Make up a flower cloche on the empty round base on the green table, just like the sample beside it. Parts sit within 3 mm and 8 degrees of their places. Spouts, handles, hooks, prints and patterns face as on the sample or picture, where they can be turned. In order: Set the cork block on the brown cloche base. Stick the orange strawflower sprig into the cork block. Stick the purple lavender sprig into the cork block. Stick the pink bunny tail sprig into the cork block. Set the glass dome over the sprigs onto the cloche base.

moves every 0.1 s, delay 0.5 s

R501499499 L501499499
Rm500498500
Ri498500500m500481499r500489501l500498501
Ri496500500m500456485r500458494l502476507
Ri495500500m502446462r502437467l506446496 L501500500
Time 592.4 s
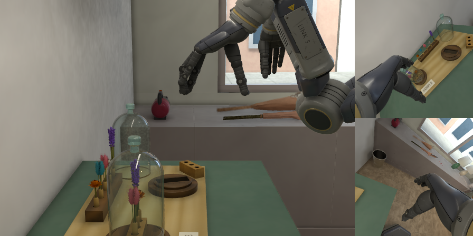C513 R564544566498600498520503598096t515488623i521606624m504606625r487607622l472604602e584555502 L518541466500600500594500466096t515512623i521394624m504394625r487393622l472396602e579552475

Rm502460457r503451448l507440468
Ri498500500m502484470l505463455
Rl501490466
Rm500499494l500500486
Rm500500496r500500498l500502495
Rm500500497r500501496l500501497 B502504505
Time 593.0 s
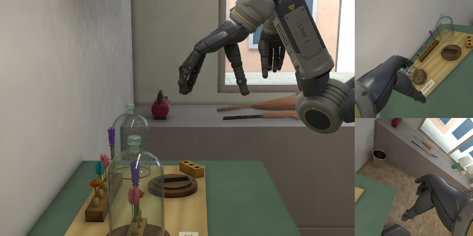C513 R564544566498600498520503598072t515488623i516604624m506545585r490540580l478541585e584555502 L518541466500600500594500466096t515512623i521394624m504394625r487393622l472396602e579552475

B506515519
Rr500500498 B512529536
Rr500500499 B516542550
B519549558
B519551560
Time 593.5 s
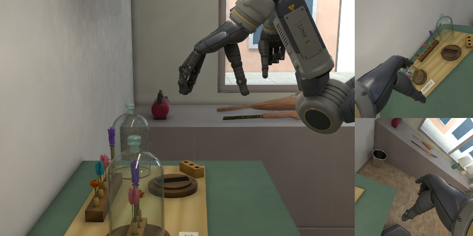C513 R564544565498600498519503598072t515488623i515606624m506544575r490540569l478539561e583555501 L518541465500600500594500467096t515512623i521394624m504394625r487393622l472396602e578552474

R504499501 B518547556
B515539547
B510526533
B504512515
hold
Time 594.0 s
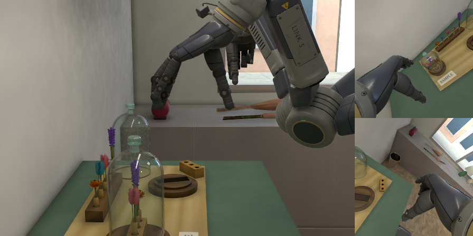C513 R529544526499600498500502600072t515488623i515606624m506544575r490540566l478539560e562555468 L503541419501600500599499485096t515512623i521394624m504394625r487393622l472396602e562552440

hold
hold
hold
hold
hold
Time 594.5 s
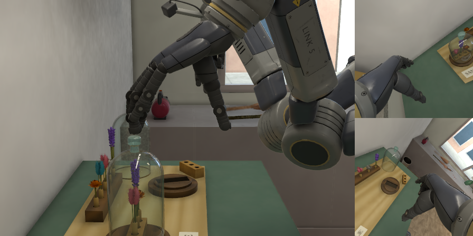C513 R515544504498600497490502599072t515488623i515606624m506544575r490540566l478539560e552555449 L501541395500600500600500495096t515512623i521394624m504394625r487393622l472396602e556552421

hold
hold
hold
R501506505501503503500t500502501i500498501e503503497 L499495491499499501500
R501513511501507505500t500505502i500495502m500500499l501500499e507506492 L497490481497498502500
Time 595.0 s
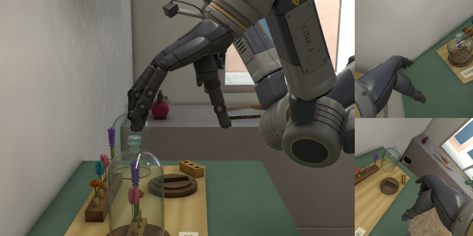C513 R515544503498600497490502599072t515488623i515606624m506544575r490540566l478539560e552555449 L500541395501600500600499495096t515512623i521394624m504394625r487393622l472396602e556552421

R501521518501511508500t500519504i500482504m500500497r500500497l501500498e510507489 L496484472497498502500e490480497
R501526522502513510500t500505501i500495501m500499500r500499500l501500500e511509488 L497479466498498501500e491465502
R501528524502514510500t500504501i500497501r499500500e511509490 L500477464500500500500e490458499
R501528525502515509500t500510501i500490501m500500498r500500498l500500498e509512496 L503478465501501499500e490457494
R501528525503516509500t500500499i500499499m500501500r500500501l499500500e507517504 L504481470502502499500e492462492
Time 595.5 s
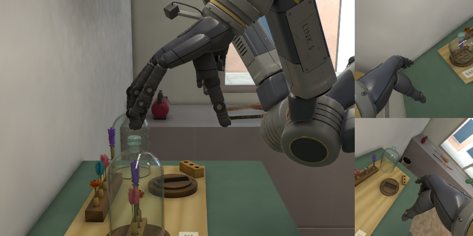C513 R515547506494600498495502600069t515490624i515603625m506544574r490540566l479539560e554556447 L499539391499600498600501497096t515512623i521394624m504394625r487393622l472396602e554550419

R501528524503516508500i500503498r500500501l500500501 L504486478502502499500e495470493
R501528525502516508500t500494498i500506498m500500502 L503492489501501499500e498482496
R500529526502516507500t500500499i500499499 Le499496498
R500530526502516506500t500503500i500496500
R499530526503517506500t500504500i500495500
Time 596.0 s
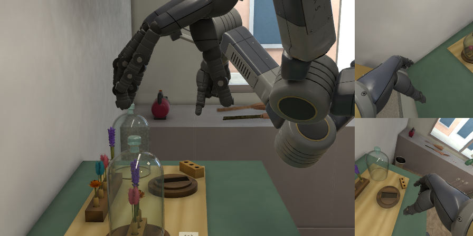C513 R514562520477597506523499597046t515505626i515588628m506544572r490540564l479539558e559562444 L499528373500600499600500496096t515512623i521394624m504394625r487393622l472396602e549529418

R499530526503517505500t500504500i500495500
R500531526502517504500t500507500i500495500
R499531527502518503500t500504500i500495500
R499530527502518503500t500504500i500495500
R499530525502517502500t500503500i500495500
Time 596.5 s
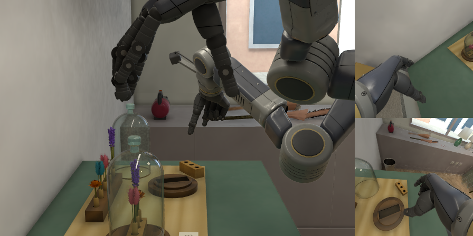C513 R514580536469593521555499584049t515502625i515589626m506544574r490540566l479539560e561571451 L499526370501600500600499496096t515512623i521394624m504394625r487393622l472396602e548525417

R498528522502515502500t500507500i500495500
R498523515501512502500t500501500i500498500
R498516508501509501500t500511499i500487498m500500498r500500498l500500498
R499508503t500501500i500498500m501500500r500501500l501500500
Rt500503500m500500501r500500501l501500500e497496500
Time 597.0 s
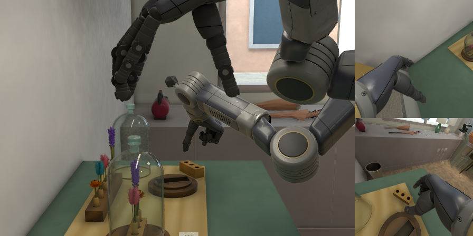C513 R513596550474591533577500563039t515508625i515582625m506544574r490540566l479539560e558573462 L499526370500600500600499496096t515512623i521394624m504394625r487393622l472396602e548525417

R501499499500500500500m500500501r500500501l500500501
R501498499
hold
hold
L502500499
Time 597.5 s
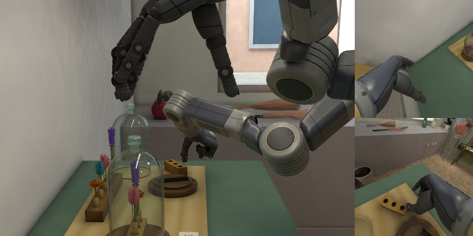C513 R512604555477590537585500552030t515515625i515577625m506543574r490540566l479539559e556572467 L499526370501600499600499496096t515512623i521394624m504394625r487393622l472396602e548525417

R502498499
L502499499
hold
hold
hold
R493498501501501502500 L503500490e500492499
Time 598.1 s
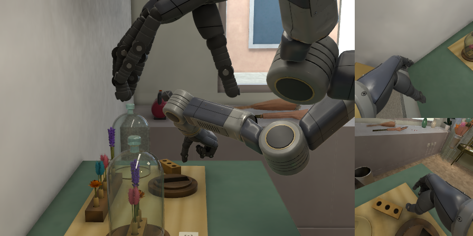C513 R512604555478590538585500552030t515516625i515577625m506544574r490540566l479539560e556572467 L499526370501600499600499496096t515512623i521394624m504394625r487393622l472396602e548525417

R484497502503501503500 L506501479499499501500e500487498
R477495503505501503500 L509501468498498501500e500480496
R473495503506501504500 L511502460498498500500e500471492
R475496503506500504500 L512501456e499466486
R481498502504500503500 L513500455e494474477
R489503502503500502500 L515499457e490484470
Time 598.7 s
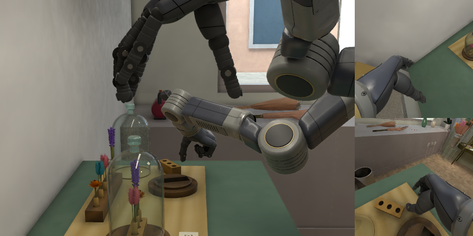C513 R509603556476589540586500551030t515516625i515577625m506544574r490540566l479539560e554571468 L500526366500600499600500496096t515512623i521394624m504394625r487393622l472396602e548522416

R494507503 L515498460500501500500e489489468
R498506502501500501500 L513498468501502500500e492489470
L511498477502502500500e495491476
L507498488e497497486
hold
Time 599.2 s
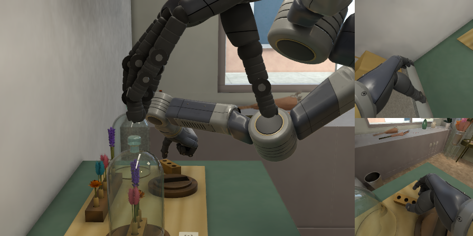C513 R496603558472583548586500550030t515516625i515577625m506544574r490540566l479539560e551566474 L507526340500600498600500498096t515512623i521394624m504394625r487393622l472396602e546507406

L501499501500500500500
hold
hold
hold
Re500501505
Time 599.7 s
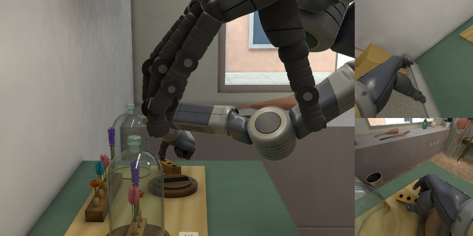C513 R496604558472583549587500550030t515516625i515577625m506544574r490540566l479539560e551566475 L510526332500600500600500495096t515512623i521394624m504394625r487393622l472396602e543503396

R501499500e503506509
Re504509513 L501500500
Re505509514
Re505508514
Re505508515
Re504506515
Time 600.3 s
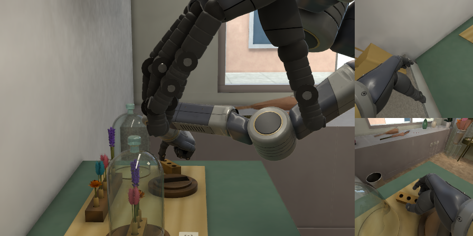C513 R496604558472583549587500550030t515516625i515577625m506544574r490540566l479539560e552568476 L510526332500600500600500495096t515512623i521394624m504394625r487393622l472396602e543503396

Re504505515
Re504504515
hold
hold
hold
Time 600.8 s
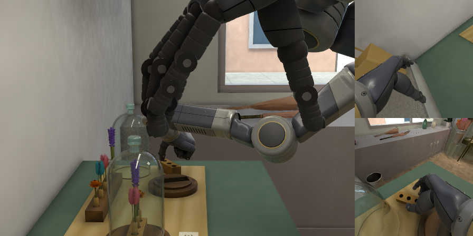C513 R496604559472583549587500550030t515516625i515577625m506544574r490540566l479539560e555573484 L510526332500600500600500495096t515512623i521394624m504394625r487393622l472396602e543503396

R500504500
R499510502499500500500
R499512503
R499511504t500505500i500496500
R499510503t500506500i500495500
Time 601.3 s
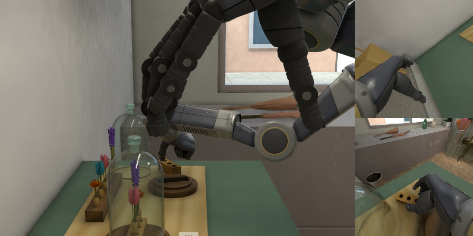C513 R496604559472583549587500550030t515516625i515577625m506544574r490540566l479539560e557574487 L510526332500600500600500495096t515512623i521394624m504394625r487393622l472396602e543503396

R500508502t500506500i500495500
R500504501t500505500i500495500
Rt500504500i500495500
Rt500505500i500495500
Rt500505500i500495500
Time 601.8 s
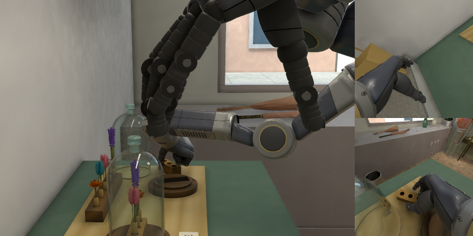C513 R494610560472583548587501550024t515519625i515574625m506543574r490540566l479539560e556573489 L510526332500600500600500495096t515512623i521394624m504394625r487393622l472396602e543503396

Rt500501500i500499500
Rt500509498i501491498m500500499r500500499l500500499
Rt501517495i502482495m500500497r500500497l501500497
Rt502523492i503477492
Rm500500497r500500497l501501497
R502493500500498499500t502523493i503476492m500500497r500500497
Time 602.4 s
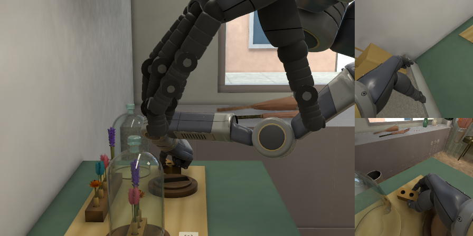C513 R494611561472583548587501550016t515525625i515568626m506543574r490540566l479539560e556573489 L510526332500600500600500495096t515512623i521394624m504394625r487393622l472396602e543503396

R502488499500496499500m500500497r500500497l500500498
R502485495500492500500m500500497r500500497l500500498
R503485492500487500500
R504488488500484499500m500500497r500501497l500501498
R505490484500482499500
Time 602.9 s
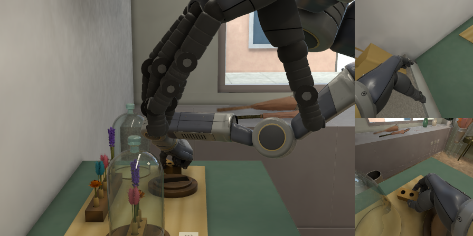C513 R494610561472583547586500552013t515527624i515566625m506544569r490540562l479540556e556573489 L510526332500600500600500495096t515512623i521394624m504394625r487393622l472396602e543503396

R504491483500482499500m500500497r500501498l500501498
R503492483501483499500
R503492484501483498500
R503492484501482498500m500501499r499501499l500501499
R503493484500482499500
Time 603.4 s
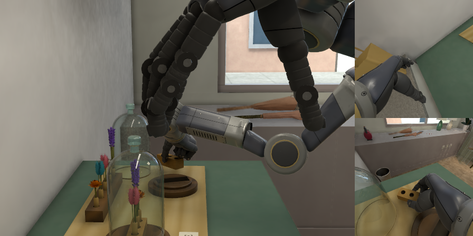C513 R495603554460584537568499573013t515527624i515566625m507544565r490541558l478541553e564583483 L510526332500600500600500495096t515512623i521394624m504394625r487393622l472396602e543503396

R503495484500482499500
R503496485501483499500r500501499
R502497484501483499500
R502497484501482499500
R502498484501482499500
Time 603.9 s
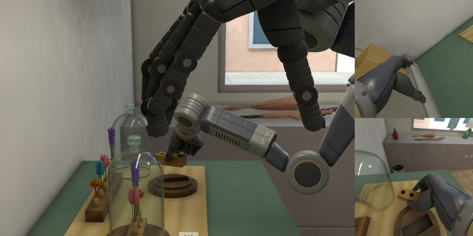C513 R496600544452585523539497592014t515527624i515566625m507545563r490542556l478542551e575591480 L510526332500600500600500495096t515512623i521394624m504394625r487393622l472396602e543503396

R503498484502483499500
R504499484502483499500
R503503486502484500500
R503506489503485501500
R503509494502488501500
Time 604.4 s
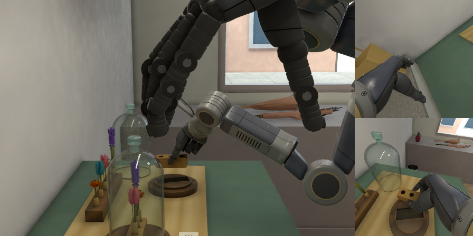C513 R496598535449586509506494600014t515527624i515566625m507545563r490543556l478542551e584597479 L510526332500600500600500495096t515512623i521394624m504394625r487393622l472396602e543503396

R502510498502491501500
R501506500
hold
hold
R501500500
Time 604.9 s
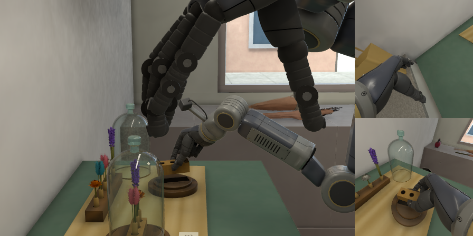C513 R497601529448585499481489598014t515527624i515566625m507545563r490543556l478542551e594600479 L510526332500600500600500495096t515512623i521394624m504394625r487393622l472396602e543503396

R501502500500499501500
R501504500
R501504500501499502500
R501504500t501523493
R500503499
R500502499499500500500
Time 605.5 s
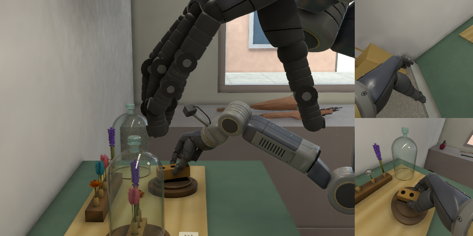C513 R497603529447585498477488596014t515527624i515566625m507545563r490543556l478542551e596601479 L510526332500600500600500495096t515512623i521394624m504394625r487393622l472396602e543503396

R500501499497500500500
R500501501494501501500
R501502502492500501500
R502504503493500500500
R502505503495500500500
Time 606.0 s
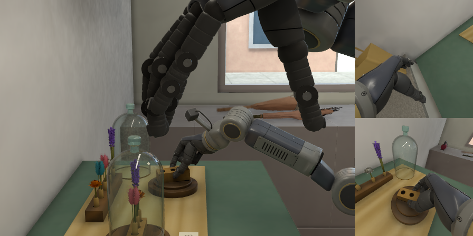C513 R497605529446584498476487596014t514527624i515566625m507545563r490543556l478542551e598602479 L510526332500600500600500495096t515512623i521394624m504394625r487393622l472396602e543503396

R501504501
R501504500
R501503500
hold
R501502500
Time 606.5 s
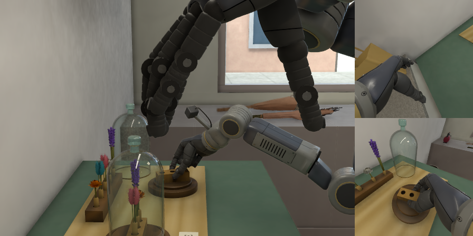C513 R497607529445583488477498597014t514527624i515566625m507545563r490543556l478542551e597601480 L510526332500600500600500495096t515512623i521394624m504394625r487393622l472396602e543503396

hold
hold
R501501500t501515496i503484495
R501500500t500504499i501496499
Rt500499500i500501500
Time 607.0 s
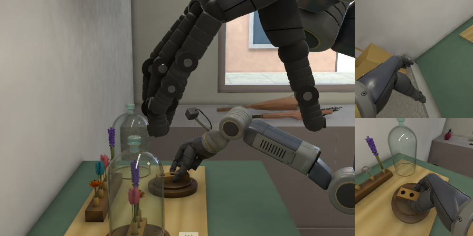C513 R497608529445582488476498597014t515527624i515566625m507545563r490543556l478542551e597601480 L510526332500600500600500495096t515512623i521394624m504394625r487393622l472396602e543503396

Rt500497500i500502500
Rt500496500i500503500
Rt499494500i500504500m500500501r500500501l500500501
R500499499t499492500i500506500m500499505r500500503l501498503
Rt499492500m500500506r500497505l501498506
Rt499494500i500502500m500500506r500498506l500499503
Rt499496500m500500506r500499503l501498503
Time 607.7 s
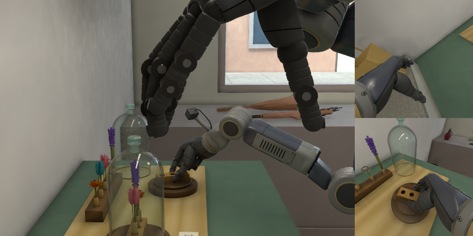C513 R497608529445583488476498597017t516525624i515569626m507545563r490543556l478542551e597601480 L510526332500600500600500495096t515512623i521394624m504394625r487393622l472396602e543504396

R502495501r500500502l501498503
R505487501m500500503r500500502
R504481500499500500500t500502500r500500502
R500480498498500500500t500503500r500500502l500501501
R491483492497501500500t500505500i500497499r500500502l500501501
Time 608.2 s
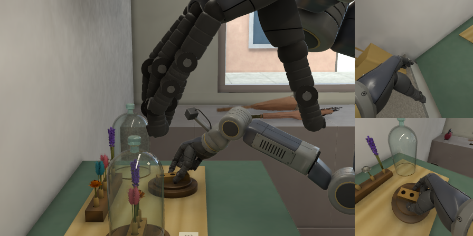C513 R497608529445583488476498597028t515516624i515575626m507544570r490540562l478540556e597601480 L510526332500600500600500495096t515512623i521394624m504394625r487393622l472396602e543503396

R480489482497501501500t500502500i500496499
R473494473497501504500t501507499i501491498m500500499r500500499l500500499
R471499466497501508500t500504500i500497500m500500501r500500501l501500500
R472502462498501511500t500504500i500498501r500500501
R474503460498501512500t500502501i500499501l500500501
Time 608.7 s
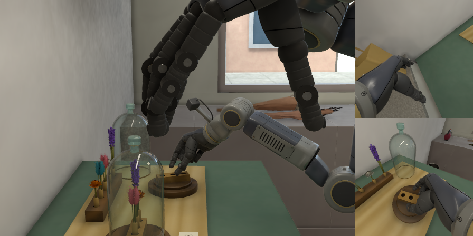C513 R496600528445582486477501597027t515517624i515575625m507544574r490540565l479539559e592600480 L510526332500600500600500495096t515512623i521394624m504394625r487393622l472396602e543503396

R475504460498500512500t500503500i500497500
R474505461498500513500t500504500i500496500
R475505462498500513500t500501500i500499500
R476505464498500512500t501507499i501494499m500500498r500500499l500500499
R478506472498500509500t500502500i500499500m499500500r500501500l501500500
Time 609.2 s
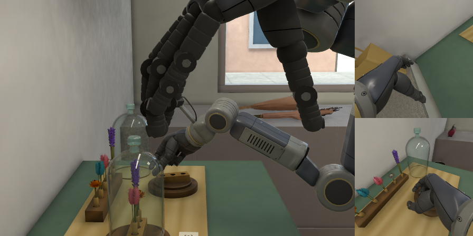C513 R480599509433572484478502598018t515523624i515569625m507544575r490540566l479539559e589599476 L510526332500600500600500495096t515512623i521394624m504394625r487393622l472396602e543503396

R481506483499500507500t500505499i500495499m500500499r500500499l501500500
R488504492499500504500t500512497i501488497m500500497r500500497l500500498
R496502497t500502500i500498500m500500501r500499500l499500500
R500500500t500496501i499506501r500500501l500500501
Rm500500502
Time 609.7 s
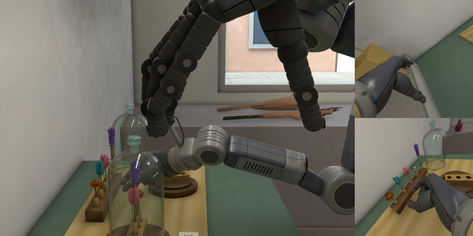C513 R465602490419556482478500598009t516529624i516563625m506544574r490540566l479539559e587598472 L510526332500600500600500495096t515512623i521394624m504394625r487393622l472396602e543503396

hold
R501499501
hold
R501499502
hold
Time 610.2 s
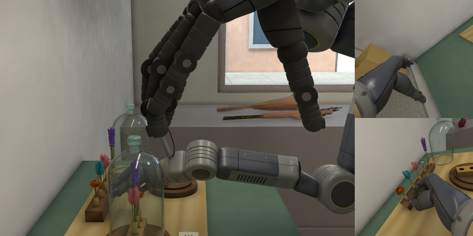C513 R461603487417553481478500598007t515531624i516562625m506544574r490540566l478539559e586597472 L510526332500600500600500495096t515512623i521394624m504394625r487393622l472396602e543503396

hold
hold
R496502499
R491504497
R488505497501501501500
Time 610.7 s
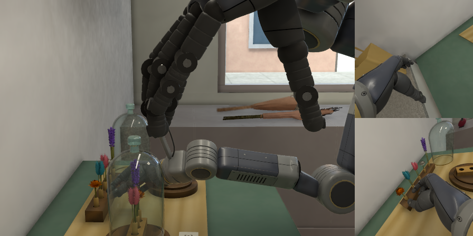C513 R461603488417553481478500598010t515529624i515565625m506544574r490540566l479539560e586597472 L510526332500600500600500495096t515512623i521394624m504394625r487393622l472396602e543503396

R488505497t500503500i500498500
R490505497500500500500t500504500i500497500
R492503498
R496502499t499503500i500497500
Rt499503500i500497500
Rt500503500i501497500
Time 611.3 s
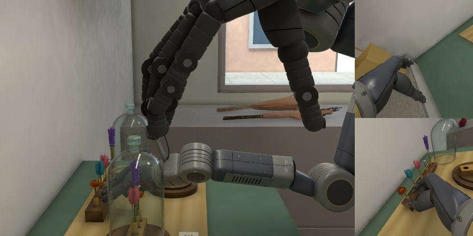C513 R456605487417553482479499598010t515529624i515565625m506544574r490540566l479539560e581595471 L510526332500600500600500495096t515512623i521394624m504394625r487393622l472396602e543503396

Rt500503500i500496500
Rt500499500
Rt501500500i500499500
Rt501505499i501497499m500500499l500500499
Rt501511497i501493497m500500497r500500497l500500497
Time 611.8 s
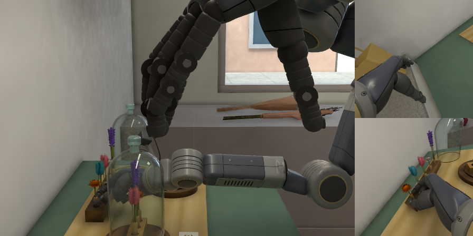C513 R453607486417553482479500598003t515534624i516560625m507544574r490540566l479539560e579594471 L510526332500600500600500495096t515512623i521394624m504394625r487393622l472396602e543503396

Rt501513496i502490496l501500497
Rm500500497r500500497
Rm500500497r500500497l501501498
R501498501m500500497l501500498
R501491501m500500497r500500497l500500498
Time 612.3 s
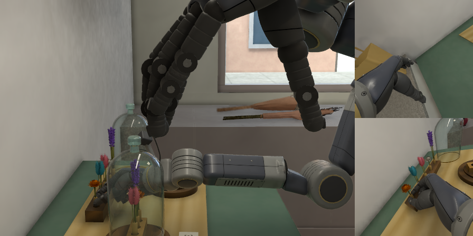C513 R453607486417553482479500598001t515535624i516558625m507544574r490540566l479539559e579594471 L510526332500600500600500495096t515512623i521394624m504394625r487393622l472396602e543503396

R501483501m500500497r500500497l500500498
R502480500499501501500
R505482500498502501500m500500497r500501498l500501498
R517488501499505502500
R531494502499509502500t501509497i501491497m500500497r499501498l500501498
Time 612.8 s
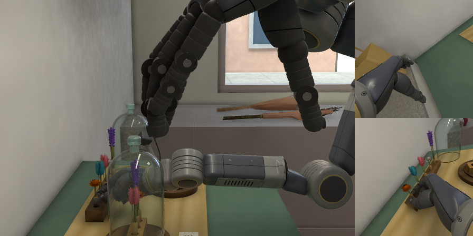C513 R453605486417553482479500598000t515537624i517557625m507544568r490540561l479539555e579594471 L510526332500600500600500495096t515512623i521394624m504394625r487393622l472396602e543503396

R536498507499512501500
R534499513500514500500
R527497522501516499500m500501499r500502499l500501499
R518494531501518499500
R516492533500519499500
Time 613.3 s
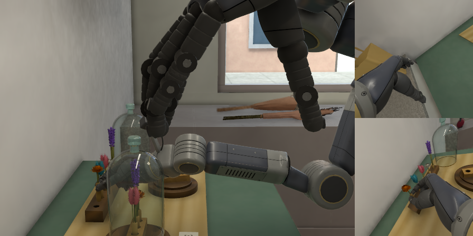C513 R460598487415551488487501599000t515538623i517557624m507544564r490541557l479541552e583596469 L510526332500600500600500495096t515512623i521394624m504394625r487393622l472396602e543503396

R518492533500519499500
R520493531501519500500
R521495530501519500500
R519495531500518499500
R518495532500518499500
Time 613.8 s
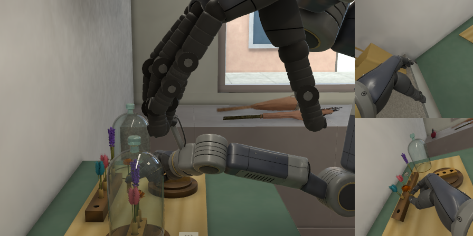C513 R473596498415551512514501599000t515538623i517556624m507545562r490543556l478542551e586597469 L510526332500600500600500495096t515512623i521394624m504394625r487393622l472396602e543503396

R516497529500518500500
R514499525500517500500
R510504517500514500500
R505509508500510500500
R503508503500506500500
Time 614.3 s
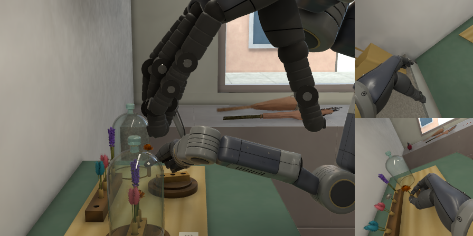C513 R485593518427553543551500586000t515538623i517556624m507545562r490543556l478542551e582595469 L510526332500600500600500495096t515512623i521394624m504394625r487393622l472396602e543503396

hold
hold
hold
hold
hold
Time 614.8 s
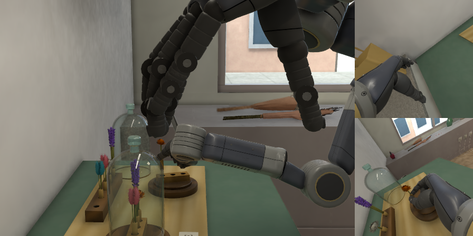C513 R490596526438553558569500573000t515538623i517556624m507545562r490543556l478542551e577592469 L510526332500600500600500495096t515512623i521394624m504394625r487393622l472396602e543503396

R500500500
hold
R501500500
Rt502509497
hold
Rt502511496i501490496
R502501499500500501500t503516494i502485494
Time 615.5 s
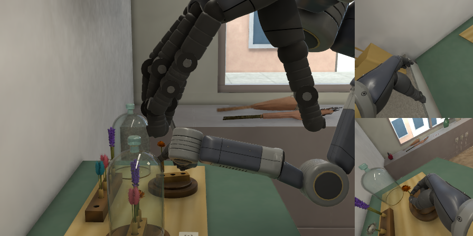C513 R490596526439553559569500572000t515538623i517556624m507545562r490543556l478542551e577592469 L510526332500600500600500495096t515512623i521394624m504394625r487393622l472396602e543503396

R502504498499500502500
R501507498t503516494i503485494
R501508499500500501500i503485494
R501508500
R501506500
hold
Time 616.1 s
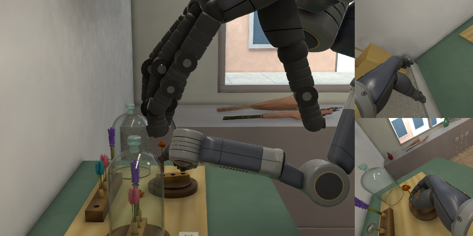C513 R490597526438552558569502572000t515539623i516556624m507545562r490543556l478542551e577592469 L510526332500600500600500495096t515512623i521394624m504394625r487393622l472396602e543503396

hold
R501501501
hold
R501501501
R501503501498500500500
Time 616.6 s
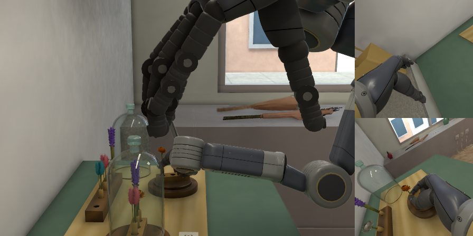C513 R490600525437551559569502572000t516539623i518555624m507545562r490543556l478542551e578593469 L510526332500600500600500495096t515512623i521394624m504394625r487393622l472396602e543503396

R501506502497500499500
R501507502
R501507501
R501506501499500500500
R501504501
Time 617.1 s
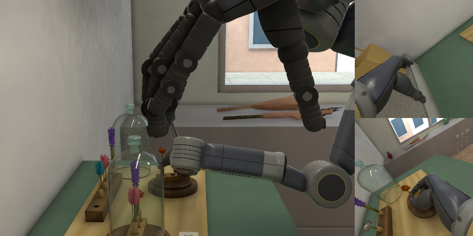C513 R490601525437552558569503572000t516539623i518555624m507545562r490543556l478542551e578593469 L510526332500600500600500495096t515512623i521394624m504394625r487393622l472396602e543503396

hold
hold
Rt502513495i501488495
R501499500t500505498i500495498
Rt500499500i500501500
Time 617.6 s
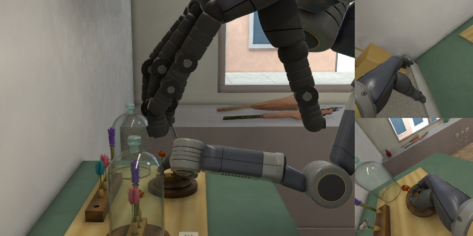C513 R490603526437553557569504572000t516539623i518555624m507545562r490543556l478542551e579593469 L510526332500600500600500495096t515512623i521394624m504394625r487393622l472396602e543503396

R501499501t500498500i500502500
R501498501t500497500i500503500
Rt500496500i500504500
R501498500t500494500i499505500m500499505r500498503l500499501
Rt500495501i499504501m500499506r500498506l501498505
Rt499496501i498503501m500500506r500498506l500498504
Rm499501504r500500503l500500504
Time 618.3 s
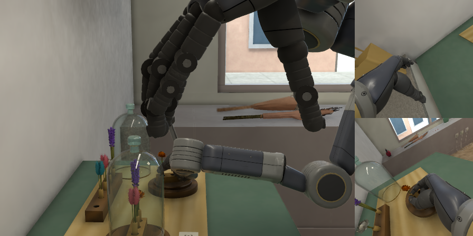C513 R490603526438554557569504572000t516536623i517558624m507545562r490543556l478542551e579593469 L510526332500600500600500495096t515512623i521394624m504394625r487393622l472396602e543503396

R502498499i499501500m499501503r500500502l500499504
R507495495t500499500m500500502r500500502l501499504
R513492490m500500502r500499503
R514490489499498499500m500500502r500500502
R512488491498497497500m500500502r500500502
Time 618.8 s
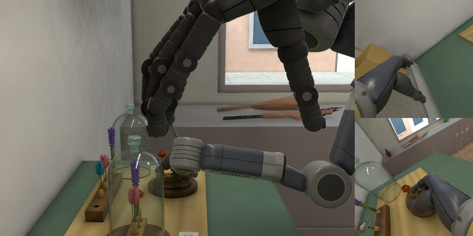C513 R490603526438553557569504572009t515530624i516564625m507544569r490540562l478540555e578593469 L510526332500600500600500495096t515512623i521394624m504394625r487393622l472396602e543503396

R511482497497494494500
R508475503495490491500m500499501
R501471508494489490500m500499501
R493472512494489489500
R485479513495488489500
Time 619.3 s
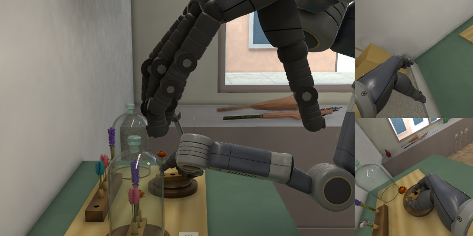C513 R495599522437555555568504574011t515529624i515565625m506545572r490540565l479539559e583595468 L510526332500600500600500495096t515512623i521394624m504394625r487393622l472396602e543503396

R478487514496487490500
R472495515496486490500
R468501515496486491500
R466504514497486491500
R465506513497486491500
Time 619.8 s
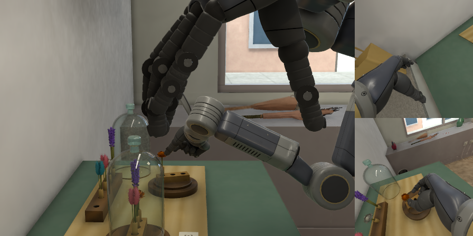C513 R494586525440572535551501586010t515529624i515565625m506543574r490540566l479539559e576591469 L510526332500600500600500495096t515512623i521394624m504394625r487393622l472396602e543503396

R469512512498487493500
R476518510499488495500
R483526507500490497500
R487532506500492499500
R488528503500493501500
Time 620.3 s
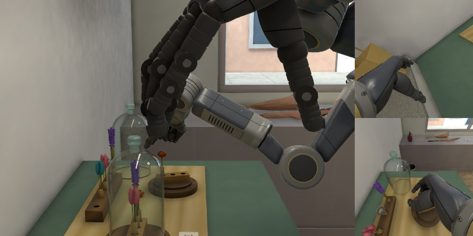C513 R476587532448584514526500596010t515529624i515565625m506543574r490540566l479539559e562581475 L510526332500600500600500495096t515512623i521394624m504394625r487393622l472396602e543503396

R489518501500495502500
R494509500
R499502500
R501499500
hold
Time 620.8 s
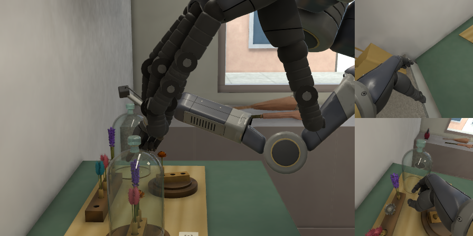C513 R466599536452587505510500600010t515529624i515565625m506543574r490540566l479539559e560579480 L510526332500600500600500495096t515512623i521394624m504394625r487393622l472396602e543503396

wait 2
R496501500
R491504500
R488505501501499500500
R488505501t500504500i500496500
R490504501500500500500t500505500i500495500
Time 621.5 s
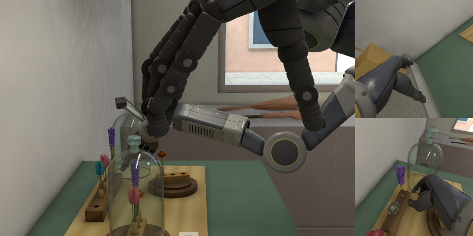C513 R463603536450587503507500600010t515529624i515565625m506543574r490540566l479539559e560579481 L510526332500600500600500495096t515512623i521394624m504394625r487393622l472396602e543503396

R492503500t500505500i500495500
R496502500t500504500i501495500
Rt500504500i501495500
R501499500t500499500i501495500
Rt500503499i500497499
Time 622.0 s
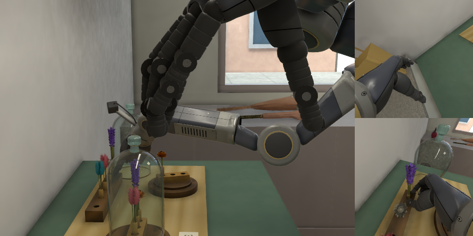C513 R457606537450587503506499600006t515532624i515562626m506543574r490540566l479539559e556574483 L510526332500600500600500495096t515512623i521394624m504394625r487393622l472396602e543503396

Rt501508497i501494497m500500499r500500499l500500499
Rt501513496i501490496m500500497r500500497l500500497
R501498500t502513496i502489496l501500497
R501490500m500500497r500500497
R501483500m500500497r500500497l501501498
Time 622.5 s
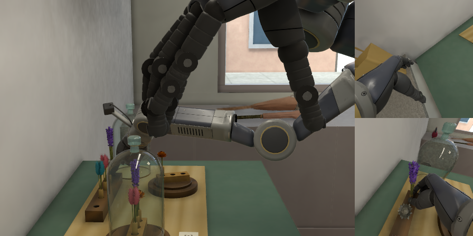C513 R456606537450587503506500600002t515533625i516557626m506543574r490540566l479539559e555572484 L510526332500600500600500495096t515512623i521394624m504394625r487393622l472396602e543503396

R502480499t501510497m500500497l501501498
R504479498501500500500m500500497r500500497l500500498
R509480496502501500500m500500497l500500498
R518483494503501500500t501510497i501490496m500500497r500501497l500500498
R530484495502501501500
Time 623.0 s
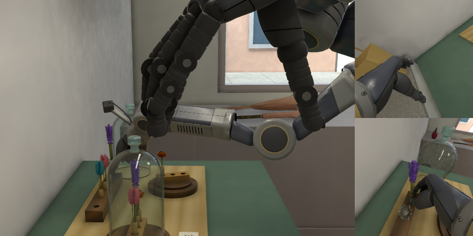C513 R455602537450587503506500600000t515537624i517555625m506544569r490540561l479540555e554572484 L510526332500600500600500495096t515512623i521394624m504394625r487393622l472396602e543503396

R540485497m500500497l500501499
R546485504499499501500t502510497m500501498r499501498l500501499
R548487510498499502500
R550490510498499502500
R550494504498499501500m500500499r500502499l500501499
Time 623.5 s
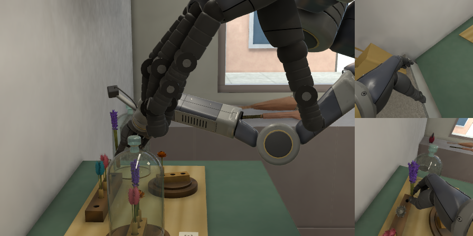C513 R463593534450586507507496600000t515537624i516555625m507544565r490541558l479540553e558577480 L510526332500600500600500495096t515512623i521394624m504394625r487393622l472396602e543503396

R545499497
R536504491499500501500
R520510486498500501500
R507514483498500501500
R499517486
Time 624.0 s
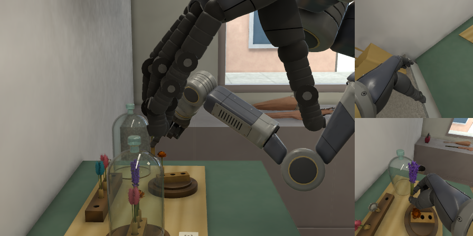C513 R492587536447585504506499600000t515537624i516555625m507545563r490542556l478541551e572590477 L510526332500600500600500495096t515512623i521394624m504394625r487393622l472396602e543503396

R497518492
R498511497500501500500
hold
R501499500
hold
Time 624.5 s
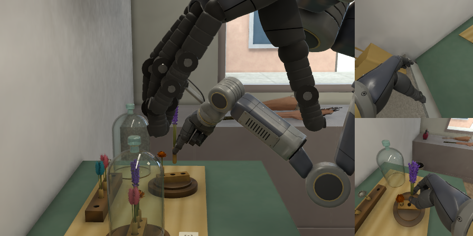C513 R498593529445584502506501600000t515537624i516555625m507545563r490543556l478542551e583596475 L510526332500600500600500495096t515512623i521394624m504394625r487393622l472396602e543503396

R501500500t502513496i502488496
R502502500501500502500t502517493i503484493
R502505501502500503500t502518493i503483493
R501508501502500501500i503482492
R500512500501500498500
R499511499500500498500
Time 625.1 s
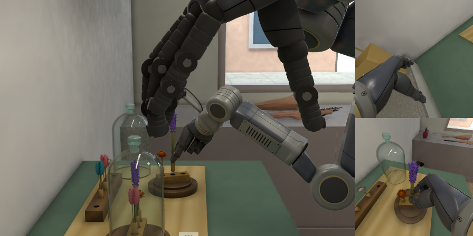C513 R498596529445584502507501600000t515538624i516555625m507545563r490543556l478542551e585597474 L510526332500600500600500495096t515512623i521394624m504394625r487393622l472396602e543503396

R500511499500500498500
R501511500500500498500
R501509501500500498500
R501507501
R501506500
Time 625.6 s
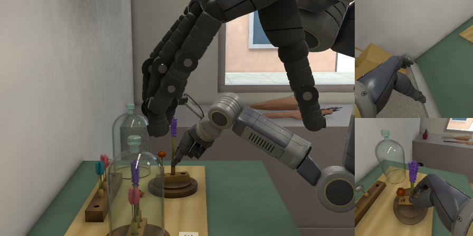C513 R497599529445583505507499600000t515538624i516554625m507545563r490543556l478542551e588598475 L510526332500600500600500495096t515512623i521394624m504394625r487393622l472396602e543503396

R501505500
hold
hold
R501504501
R501505501
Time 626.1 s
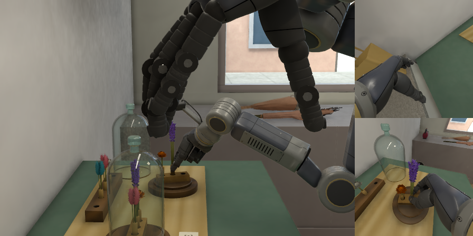C513 R497602529446584505507498600000t515538624i517554625m507545563r490543556l478542551e588598475 L510526332500600500600500495096t515512623i521394624m504394625r487393622l472396602e543504396

R501506500
hold
hold
R501502501t501513496i502486495
R501500501t501504499i501495499
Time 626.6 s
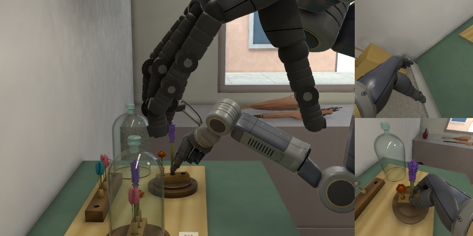C513 R497603529446584505506498600000t515538624i517554625m507545563r490543556l478542551e589598475 L510526332500600500600500495096t515512623i521394624m504394625r487393622l472396602e543504396

R501499500t500499500i500501500
Rt500498500i500502500
R501499500t500497499i499503499
Rt500496500i499504500
R501498501t500493500i499507500m500499505r500498504l500499504
Rr500499504l500499503
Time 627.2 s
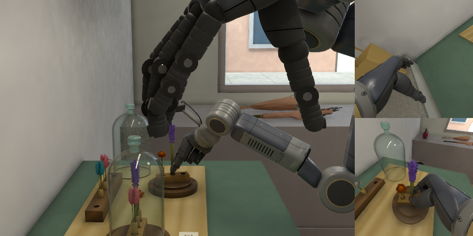C513 R497603529447584505507498600000t515537624i516556625m507545563r490543556l478542551e588598475 L510526332500600500600500495096t515512623i521394624m504394625r487393622l472396602e543504396

Rm500499508r500498507l501498505
Rr500500504l500500503
R503499500m500500505r500501503l500500503
R511495499t500500501r500500502l500500502
R519491498m499500502
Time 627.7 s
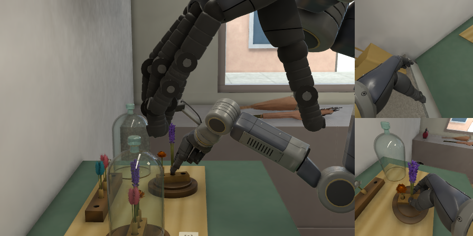C513 R497602529447584505507498600007t515531624i515562625m507544565r490542558l478541553e588598475 L510526332500600500600500495096t515512623i521394624m504394625r487393622l472396602e543503396

R519489495499501499500l500500501
R513490489499503497500r500499501l501500501
R499493477
R484496467500502500500r500499501
R469498466500501501500r500500501l500499501
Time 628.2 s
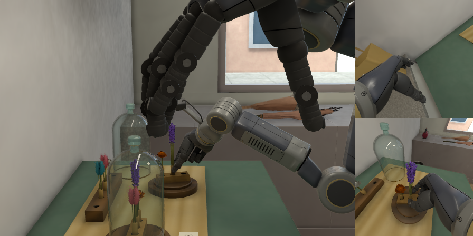C513 R501600528447584505507498600010t515528624i515565625m507543573r490541564l478540558e591599475 L510526332500600500600500495096t515512623i521394624m504394625r487393622l472396602e543503396

R459499470501500502500
R452502481501499503500
R449505490500498503500
R450507497499498502500
R453508500499498502500
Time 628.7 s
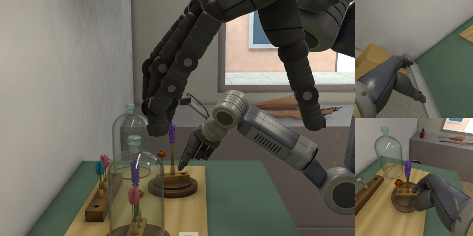C513 R499597517449586506510499599010t515529625i515565625m506543574r490540565l479540559e586597471 L510526332500600500600500495096t515512623i521394624m504394625r487393622l472396602e543503396

R464509502499498502500
R475508502
R488504502
hold
hold
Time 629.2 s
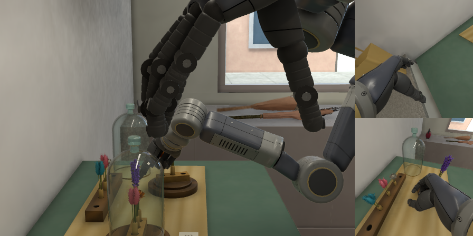C513 R472600510446584505508499600010t515529625i515565625m506543574r490540566l479539559e569586470 L510526332500600500600500495096t515512623i521394624m504394625r487393622l472396602e543503396

hold
R496503500
R490505501
R488505501500500501500
R488506501t500505500i500497500
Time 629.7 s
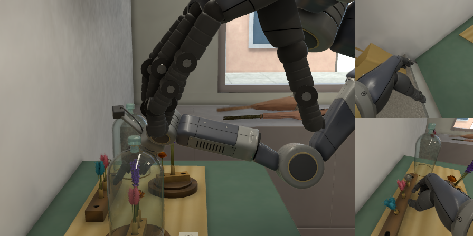C513 R462603510444583504507500600010t515529625i515565625m506543574r490540566l479539559e565583471 L510526332500600500600500495096t515512623i521394624m504394625r487393622l472396602e543503396

R490505501t500506500i500496500
R492503501t500506499i500496500
R496501500t500506500i500495500
Rt500503500i501495500
Rt500499500i500495500
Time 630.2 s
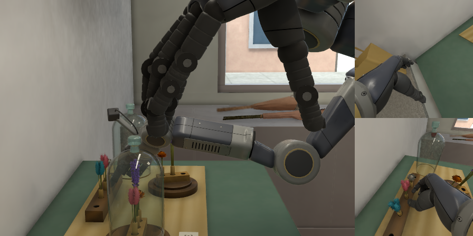C513 R457605511444583504507500600009t515530625i515564625m506543574r490540566l479539559e561580472 L510526332500600500600500495096t515512623i521394624m504394625r487393622l472396602e543503396

Rt500503499i500498499
Rt501509497i501494497m500500499r500500499l500500499
Rt502514495i502491496m501500497r500500497l501500497
R501498500t502514495i502489496
R501490501t501512496m500500497r500500497l501501497
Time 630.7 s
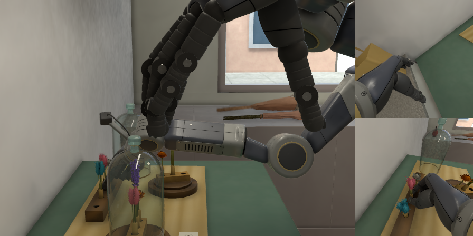C513 R454606511444583504507500600001t515535625i516559626m506543574r490540566l479539559e559578473 L510526332500600500600500495096t515512623i521394624m504394625r487393622l472396602e543503396

R501481501m500500497r500500497l501501497
R503478500499499500500m500500497r500500497
R508478500499500500500m500500497r500500497l500500498
R522482501e510510492
R537487502500502501500m500500497r500501497l500500498
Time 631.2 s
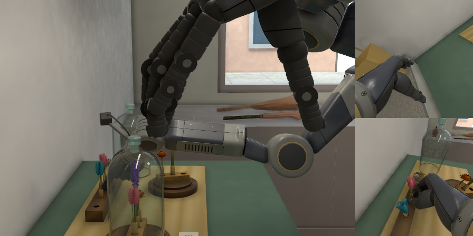C513 R454606511444583504507500600000t515538624i516558625m507543571r490540563l479539557e559577472 L510526332500600500600500495096t515512623i521394624m504394625r487393622l472396602e543503396

R547490502500502501500
R552490502500502500500t502511497m500500497l500501498
R553491503499502500500m500501498r499501499
R553492505499502500500
R552493511499501500500
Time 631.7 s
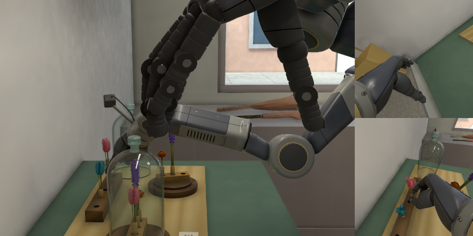C513 R463595511443582504508501600000t515538624i516557625m507543566r490540559l479540553e564582469 L510526332500600500600500495096t515512623i521394624m504394625r487393622l472396602e543503396

R549493518498501500500m500501499r500501499l500501500
R542495524
R534498529498500500500
R519504530499499502500
R504509528500498503500
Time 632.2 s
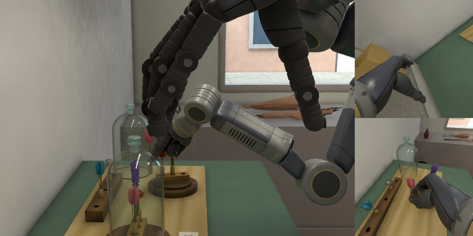C513 R492590513442582504510502599000t515539624i516557625m507544564r490542557l478541551e581594469 L510526332500600500600500495096t515512623i521394624m504394625r487393622l472396602e543503396

R497515520501497502500
R496518510502497502500
R499511504
R501503501
R501499500501500500500
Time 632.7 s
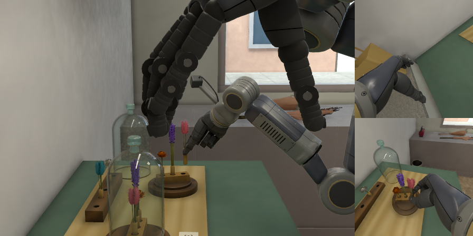C513 R506590526441580502510504599000t515539624i516557625m507545563r490542556l478542551e590599474 L510526332500600500600500495096t515512623i521394624m504394625r487393622l472396602e543504396

hold
hold
R501502498502500501500t502511496i502488496r500501500
R502505497504500501500t503516493i503483493
R501508498503500500500t503517493
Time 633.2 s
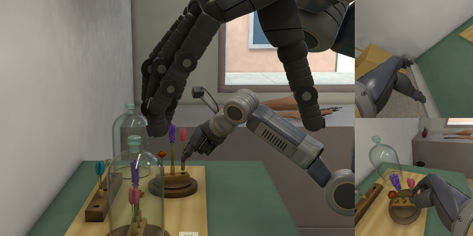C513 R505596531439579502506503600000t515539624i516557625m507545563r490542556l478542551e593600475 L510526332500600500600500495096t515512623i521394624m504394625r487393622l472396602e543504396

R500511500501500498500i503482492
R500511500501500498500
R500510500501500498500
R500510500500500498500i498482492
R500509501
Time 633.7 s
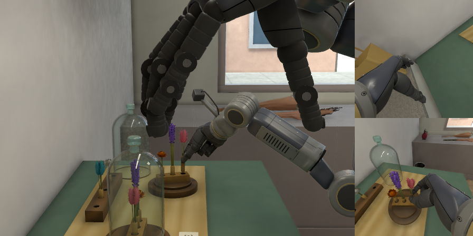C513 R505597530439579505506499600000t515540623i517556625m507545563r490543556l478542551e596601475 L510526332500600500600500495096t515512623i521394624m504394625r487393622l472396602e543504396

R500508501
Rt502516494i495481491
R500505502
hold
Rt505516494i499481491
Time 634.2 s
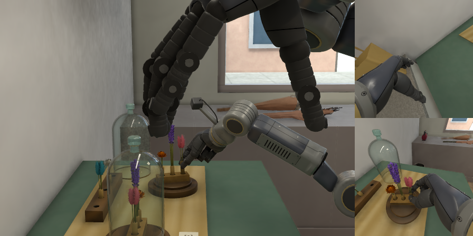C513 R504602530441580506506497600000t517540623i525555625m507545563r490543556l478542551e597601475 L510526332500600500600500495096t515512623i521394624m504394625r487393622l472396602e543504396

hold
Ri501483493
R503503501498500502500
R504503502496500504500
hold
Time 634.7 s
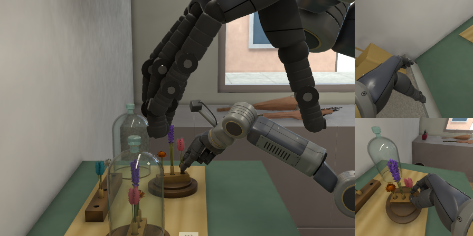C513 R504602530441580506506497600000t516540623i519556625m507545563r490543556l478542551e597601475 L510526332500600500600500495096t515512623i521394624m504394625r487393622l472396602e543504396

Ri500482492
hold
hold
Ri503484493
hold
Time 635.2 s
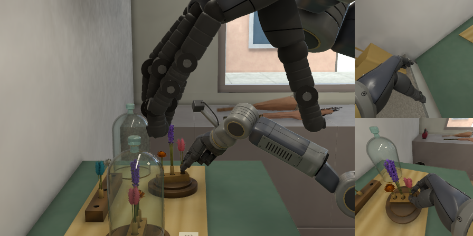C513 R505603530438578503506500600000t517540624i519556625m507545563r490543556l478542551e599602475 L510526332500600500600500495096t515512623i521394624m504394625r487393622l472396602e543504396

R501501500500500500500
R501502499502500499500
R500502498504500498500
hold
Rt503512496i502488496
R501501499500500500500t501504499i501496499
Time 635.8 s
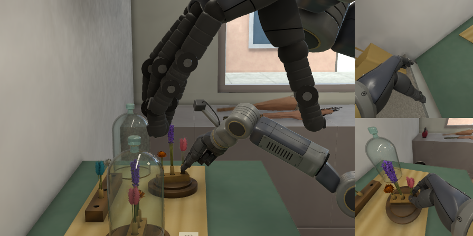C513 R505603530438578504506500600000t517539624i516555625m507545563r490543556l478542551e599602475 L510526332500600500600500495096t515512623i521394624m504394625r487393622l472396602e543504396

R501500499t500499500i500501500
Rt500498500i500502500
R501499500t500497500i499502500
Rt500496500i499503500
R501498500t499493500i499506500m500498503r500498503l501498502
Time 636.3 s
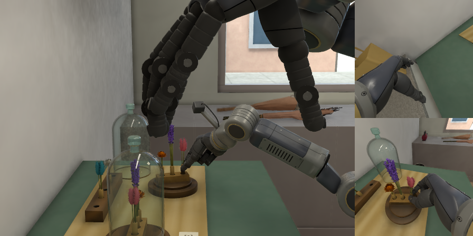C513 R505603530439579507506496600000t517539624i516556625m507545563r490543556l478542551e600602475 L510526332500600500600500495096t515512623i521394624m504394625r487393622l472396602e543504396

Rt499494500m500497505r500497504l501497503
Rt499495500m500500506r500498507l500498505
Rm500500504
Rr500500504l500500503
R502499500m500500502r500500502
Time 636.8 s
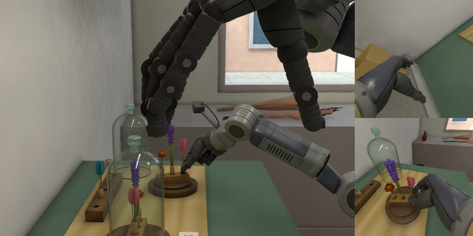C513 R505603530439579506506497600004t517534624i515561625m507545563r490542557l478541552e600602475 L510526332500600500600500495096t515512623i521394624m504394625r487393622l472396602e543504396

R508495500m500500502r500500502l501500502
R515492500
R517492500499501499500m499500502l500500502
R514492501499501498500m499500502l500500501
R510491504499501497500m500500502
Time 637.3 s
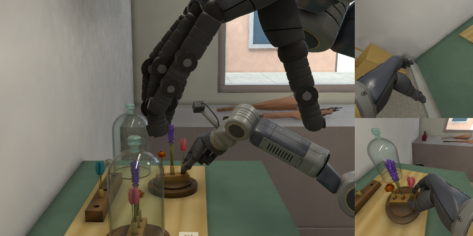C513 R505602530439579507506496600010t516529624i515565625m507543570r490540564l478539557e600602475 L510526332500600500600500495096t515512623i521394624m504394625r487393622l472396602e543504396

R507490509498502497500m500500502
R504488516498503497500
R501485521498503498500
R494479526499503499500
R487474529499503500500t500497500i500502500
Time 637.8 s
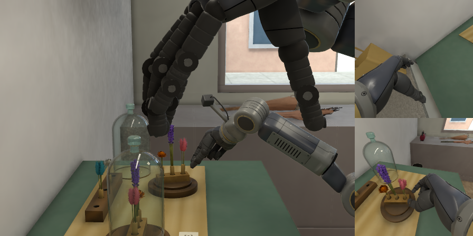C513 R512598530441580506507497600010t516529624i515565625m506543572r490540566l479539559e601602475 L510526332500600500600500495096t515512623i521394624m504394625r487393622l472396602e543504396

R478469526500504502500
R469466520501504503500t500495500i500504500
R463464516501504502500i500504500
R462464515501505502500t500496500i500505500
R461466514501505502500t500497500
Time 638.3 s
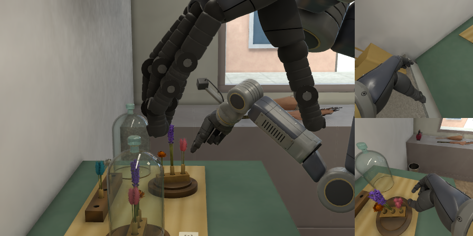C513 R509587544444582507513501599012t515528624i515566625m506543574r490540566l479539559e585597477 L510526332500600500600500495096t515512623i521394624m504394625r487393622l472396602e543504396

R461467513501504502500t500496500i500504500
R463469513501504502500t500496500i500504500
R467474512501504502500
R474487509500503502500
R481499506500502501500
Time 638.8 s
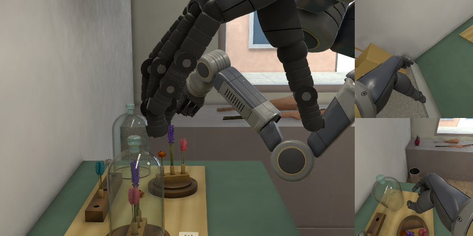C513 R487568554442580513521500598020t515522624i516572625m506543574r490540566l479539559e561580482 L510526332500600500600500495096t515512623i521394624m504394625r487393622l472396602e543504396

R490502503
hold
hold
hold
R501500499
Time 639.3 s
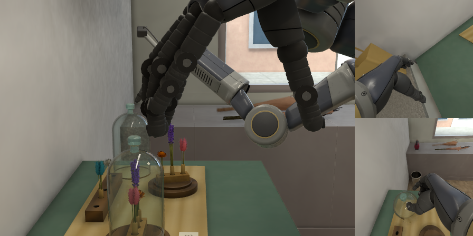C513 R473560559441579516527500596025t515519624i516575625m506543574r490540566l479539559e550564488 L510526332500600500600500495096t515512623i521394624m504394625r487393622l472396602e543503396

hold
R499502500
R496505501
R494508502501501501500t500505500i500495500
R492509502
R493509502i500495500
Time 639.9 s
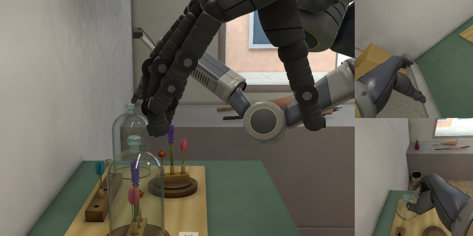C513 R472560559441579516527500596026t515519624i516575625m506543574r490540566l479539559e550564488 L510526332500600500600500495096t515512623i521394624m504394625r487393622l472396602e543503396

R494507502t500503500i500495500
R496505501t500503501i500495500
Ri500495500
Rt500504500i500495500
Rt500506500i500495500
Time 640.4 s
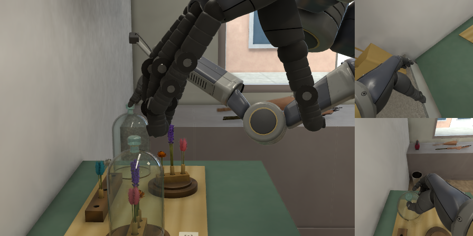C513 R468564560441579518528499596019t515523624i516571625m506543574r490540566l479539559e550564489 L510526332500600500600500495096t515512623i521394624m504394625r487393622l472396602e543503396

Rt500501500i500495500
Rt500506498i500494498
Rt501517495i502484494m500500498r500500498l500501498
Rt502527490i504476489m500500497r500500497l501500497
Rt503529489i505474489m500500497r500500497l501501497
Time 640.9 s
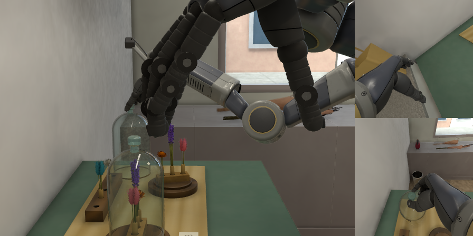C513 R466566561441578518528500596012t515527625i516564626m506543574r490540566l479539559e550564490 L510526332500600500600500495096t515512623i521394624m504394625r487393622l472396602e543503396

Ri505474489m500500497r500500497l501501498
Rm500500497r500500497l500500498
R502498499m500500497r500500497l500500498
Rm500500497r500500497l500500498
hold
Rm500500497r500501497l500501498
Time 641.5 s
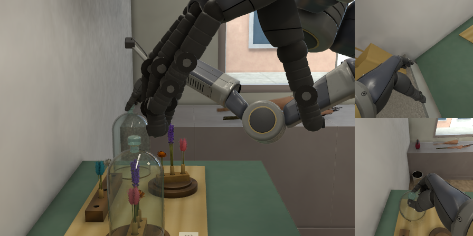C513 R466566561441579518528500596009t515528624i515562625m506543571r490540562l479540556e550564490 L510526332500600500600500495096t515512623i521394624m504394625r487393622l472396602e543503396

hold
R502497500
R502492500m500501498r499501499l500501499
R503485499
R506476496
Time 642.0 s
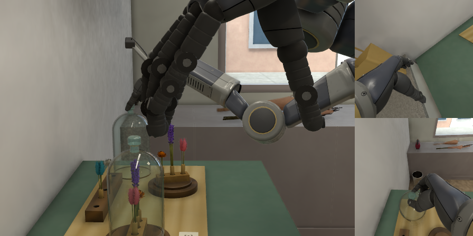C513 R466566561441579518528500596009t515529624i515562625m506544566r490541558l479541553e550564489 L510526332500600500600500495096t515512623i521394624m504394625r487393622l472396602e543503396

R510468493500499500500m500501499r500502499
R514460491
R517455488
R520452485
R521452483
R523453481
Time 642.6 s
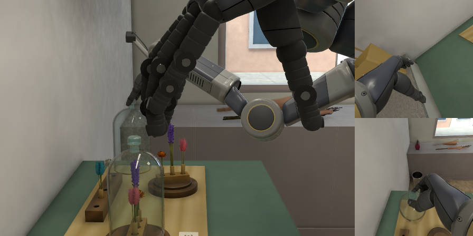C513 R468559560441579517528500596009t515529624i515562625m506545563r490542556l478542551e548561489 L510526332500600500600500495096t515512623i521394624m504394625r487393622l472396602e543503396

R524456478
R525460475
R526466472
R526475470e498492483
R525483471e500497476
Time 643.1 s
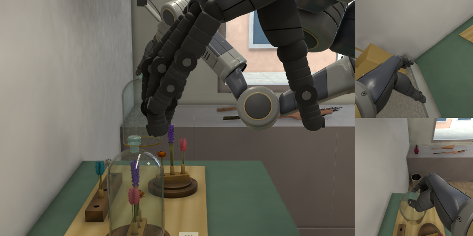C513 R477535552440578517527500596010t515529624i515562625m506545563r490543556l478542551e545552486 L510526332500600500600500495096t515512623i521394624m504394625r487393622l472396602e543503396

R522491475e501499474
R518496480e502499475
R512500486e503501480
R508501491e503502486
R505501496e502503493
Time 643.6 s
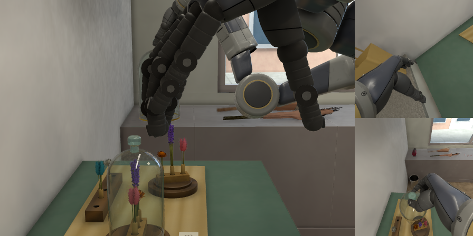C513 R491517537440578517527500596010t514529624i515562625m506545563r490543556l478542551e543547477 L510526332500600500600500495096t515512623i521394624m504394625r487393622l472396602e543503396

Re501501497
hold
hold
hold
hold
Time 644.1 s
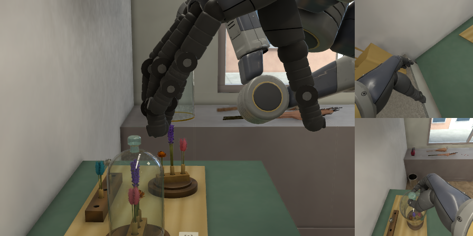C513 R498517528440578517527500596010t514529624i515562625m506545563r490543556l478542551e544547468 L510526332500600500600500495096t515512623i521394624m504394625r487393622l472396602e543503396

R501509500
R500522500
R500536499
R500545499
R501551500
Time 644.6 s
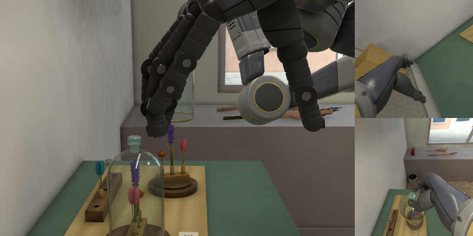C513 R497517529441579517527500596010t514529624i515562625m506545563r490543556l478542551e544547468 L510526332500600500600500495096t515512623i521394624m504394625r487393622l472396602e543503396

R502552500
R502547500
R502540500
R502530500
R501521500
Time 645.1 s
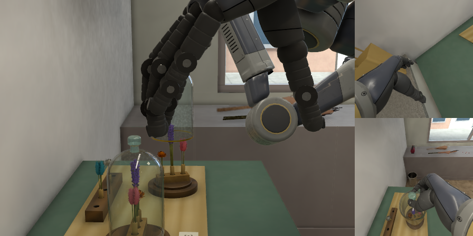C513 R497538528441579517527500596010t514529624i515562625m506545563r490543556l478542551e552565466 L510526332500600500600500495096t515512623i521394624m504394625r487393622l472396602e543503396

R502513499
R502507499
R502504500
R502503500
hold
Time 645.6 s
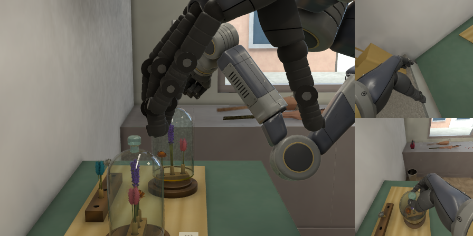C513 R497559529441579517527500596010t514529624i515562625m506545563r490543556l478542551e563580465 L510526332500600500600500495096t515512623i521394624m504394625r487393622l472396602e543503396

hold
hold
Rt504521493i504479492
Rt501507498i501493498
Rt500499500i500501500
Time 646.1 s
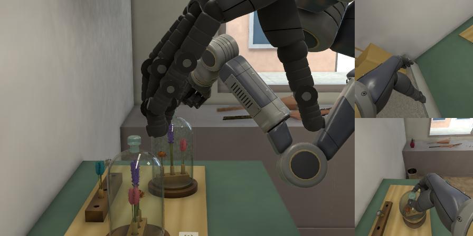C513 R497562528440579517527500596010t515529624i515562625m506545563r490543556l478542551e565582465 L510526332500600500600500495096t515512623i521394624m504394625r487393622l472396602e543503396

R502498500t499498500i499502500
R505492499t500497500i500503500
R510486498t500497500i500503500
R514481497t500492500i500510500m500498504r500498504l501498502
R518480496m500498507r500499503l500499502
R525484494500500498500m500499508r500498506l500498505
R531489492500500496500m500500506r500499504l500500504
R535490491500500496500m500500504r500500504l500500502e501498490
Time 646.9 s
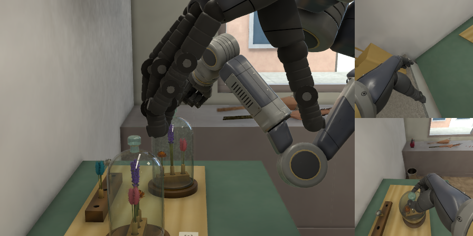C513 R499559528441579517527500596016t515525624i515566625m506545563r490543556l478542551e564580465 L510526332500600500600500495096t515512623i521394624m504394625r487393622l472396602e543503396

R536490491499500496500m500500503r500500502l501500502e499493482
R531490493498500496500r500500502l500500502e497488479
R523492495498500496500r500500502e496487482
R513495497r500500502l500500501e497491490
Rr500499501e499497497
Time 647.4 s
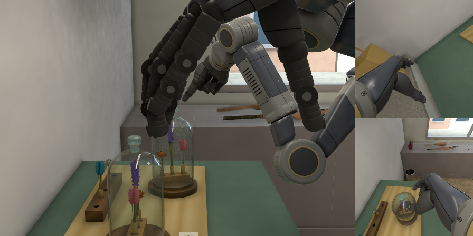C513 R513551524444581517527499596026t515518624i515575625m506543572r490541563l478540556e563579462 L510526332500600500600500495096t515512623i521394624m504394625r487393622l472396602e543503396

Rr500499501
Rl501499501
hold
hold
R501500501
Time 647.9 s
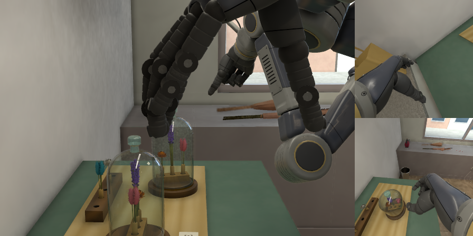C513 R524548521448584515526500596026t515518624i515575625m506543574r490541565l478540558e561574455 L510526332500600500600500495096t515512623i521394624m504394625r487393622l472396602e543504396

hold
R501500501
hold
hold
hold
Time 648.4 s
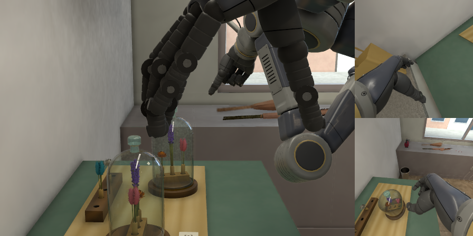C513 R523548521448584515527500596026t515518624i515575625m506543574r490540566l479539559e561574455 L510526332500600500600500495096t515512623i521394624m504394625r487393622l472396602e543504396

hold
hold
hold
hold
hold
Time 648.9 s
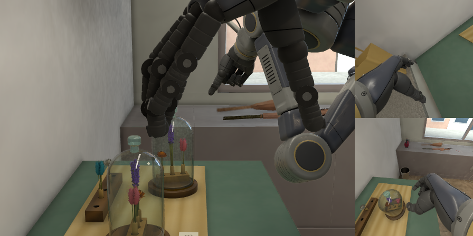C513 R523548521448584515527500596026t515518624i515575625m506543574r490540566l479539559e561574455 L510526332500600500600500495096t515512623i521394624m504394625r487393622l472396602e543504396

done
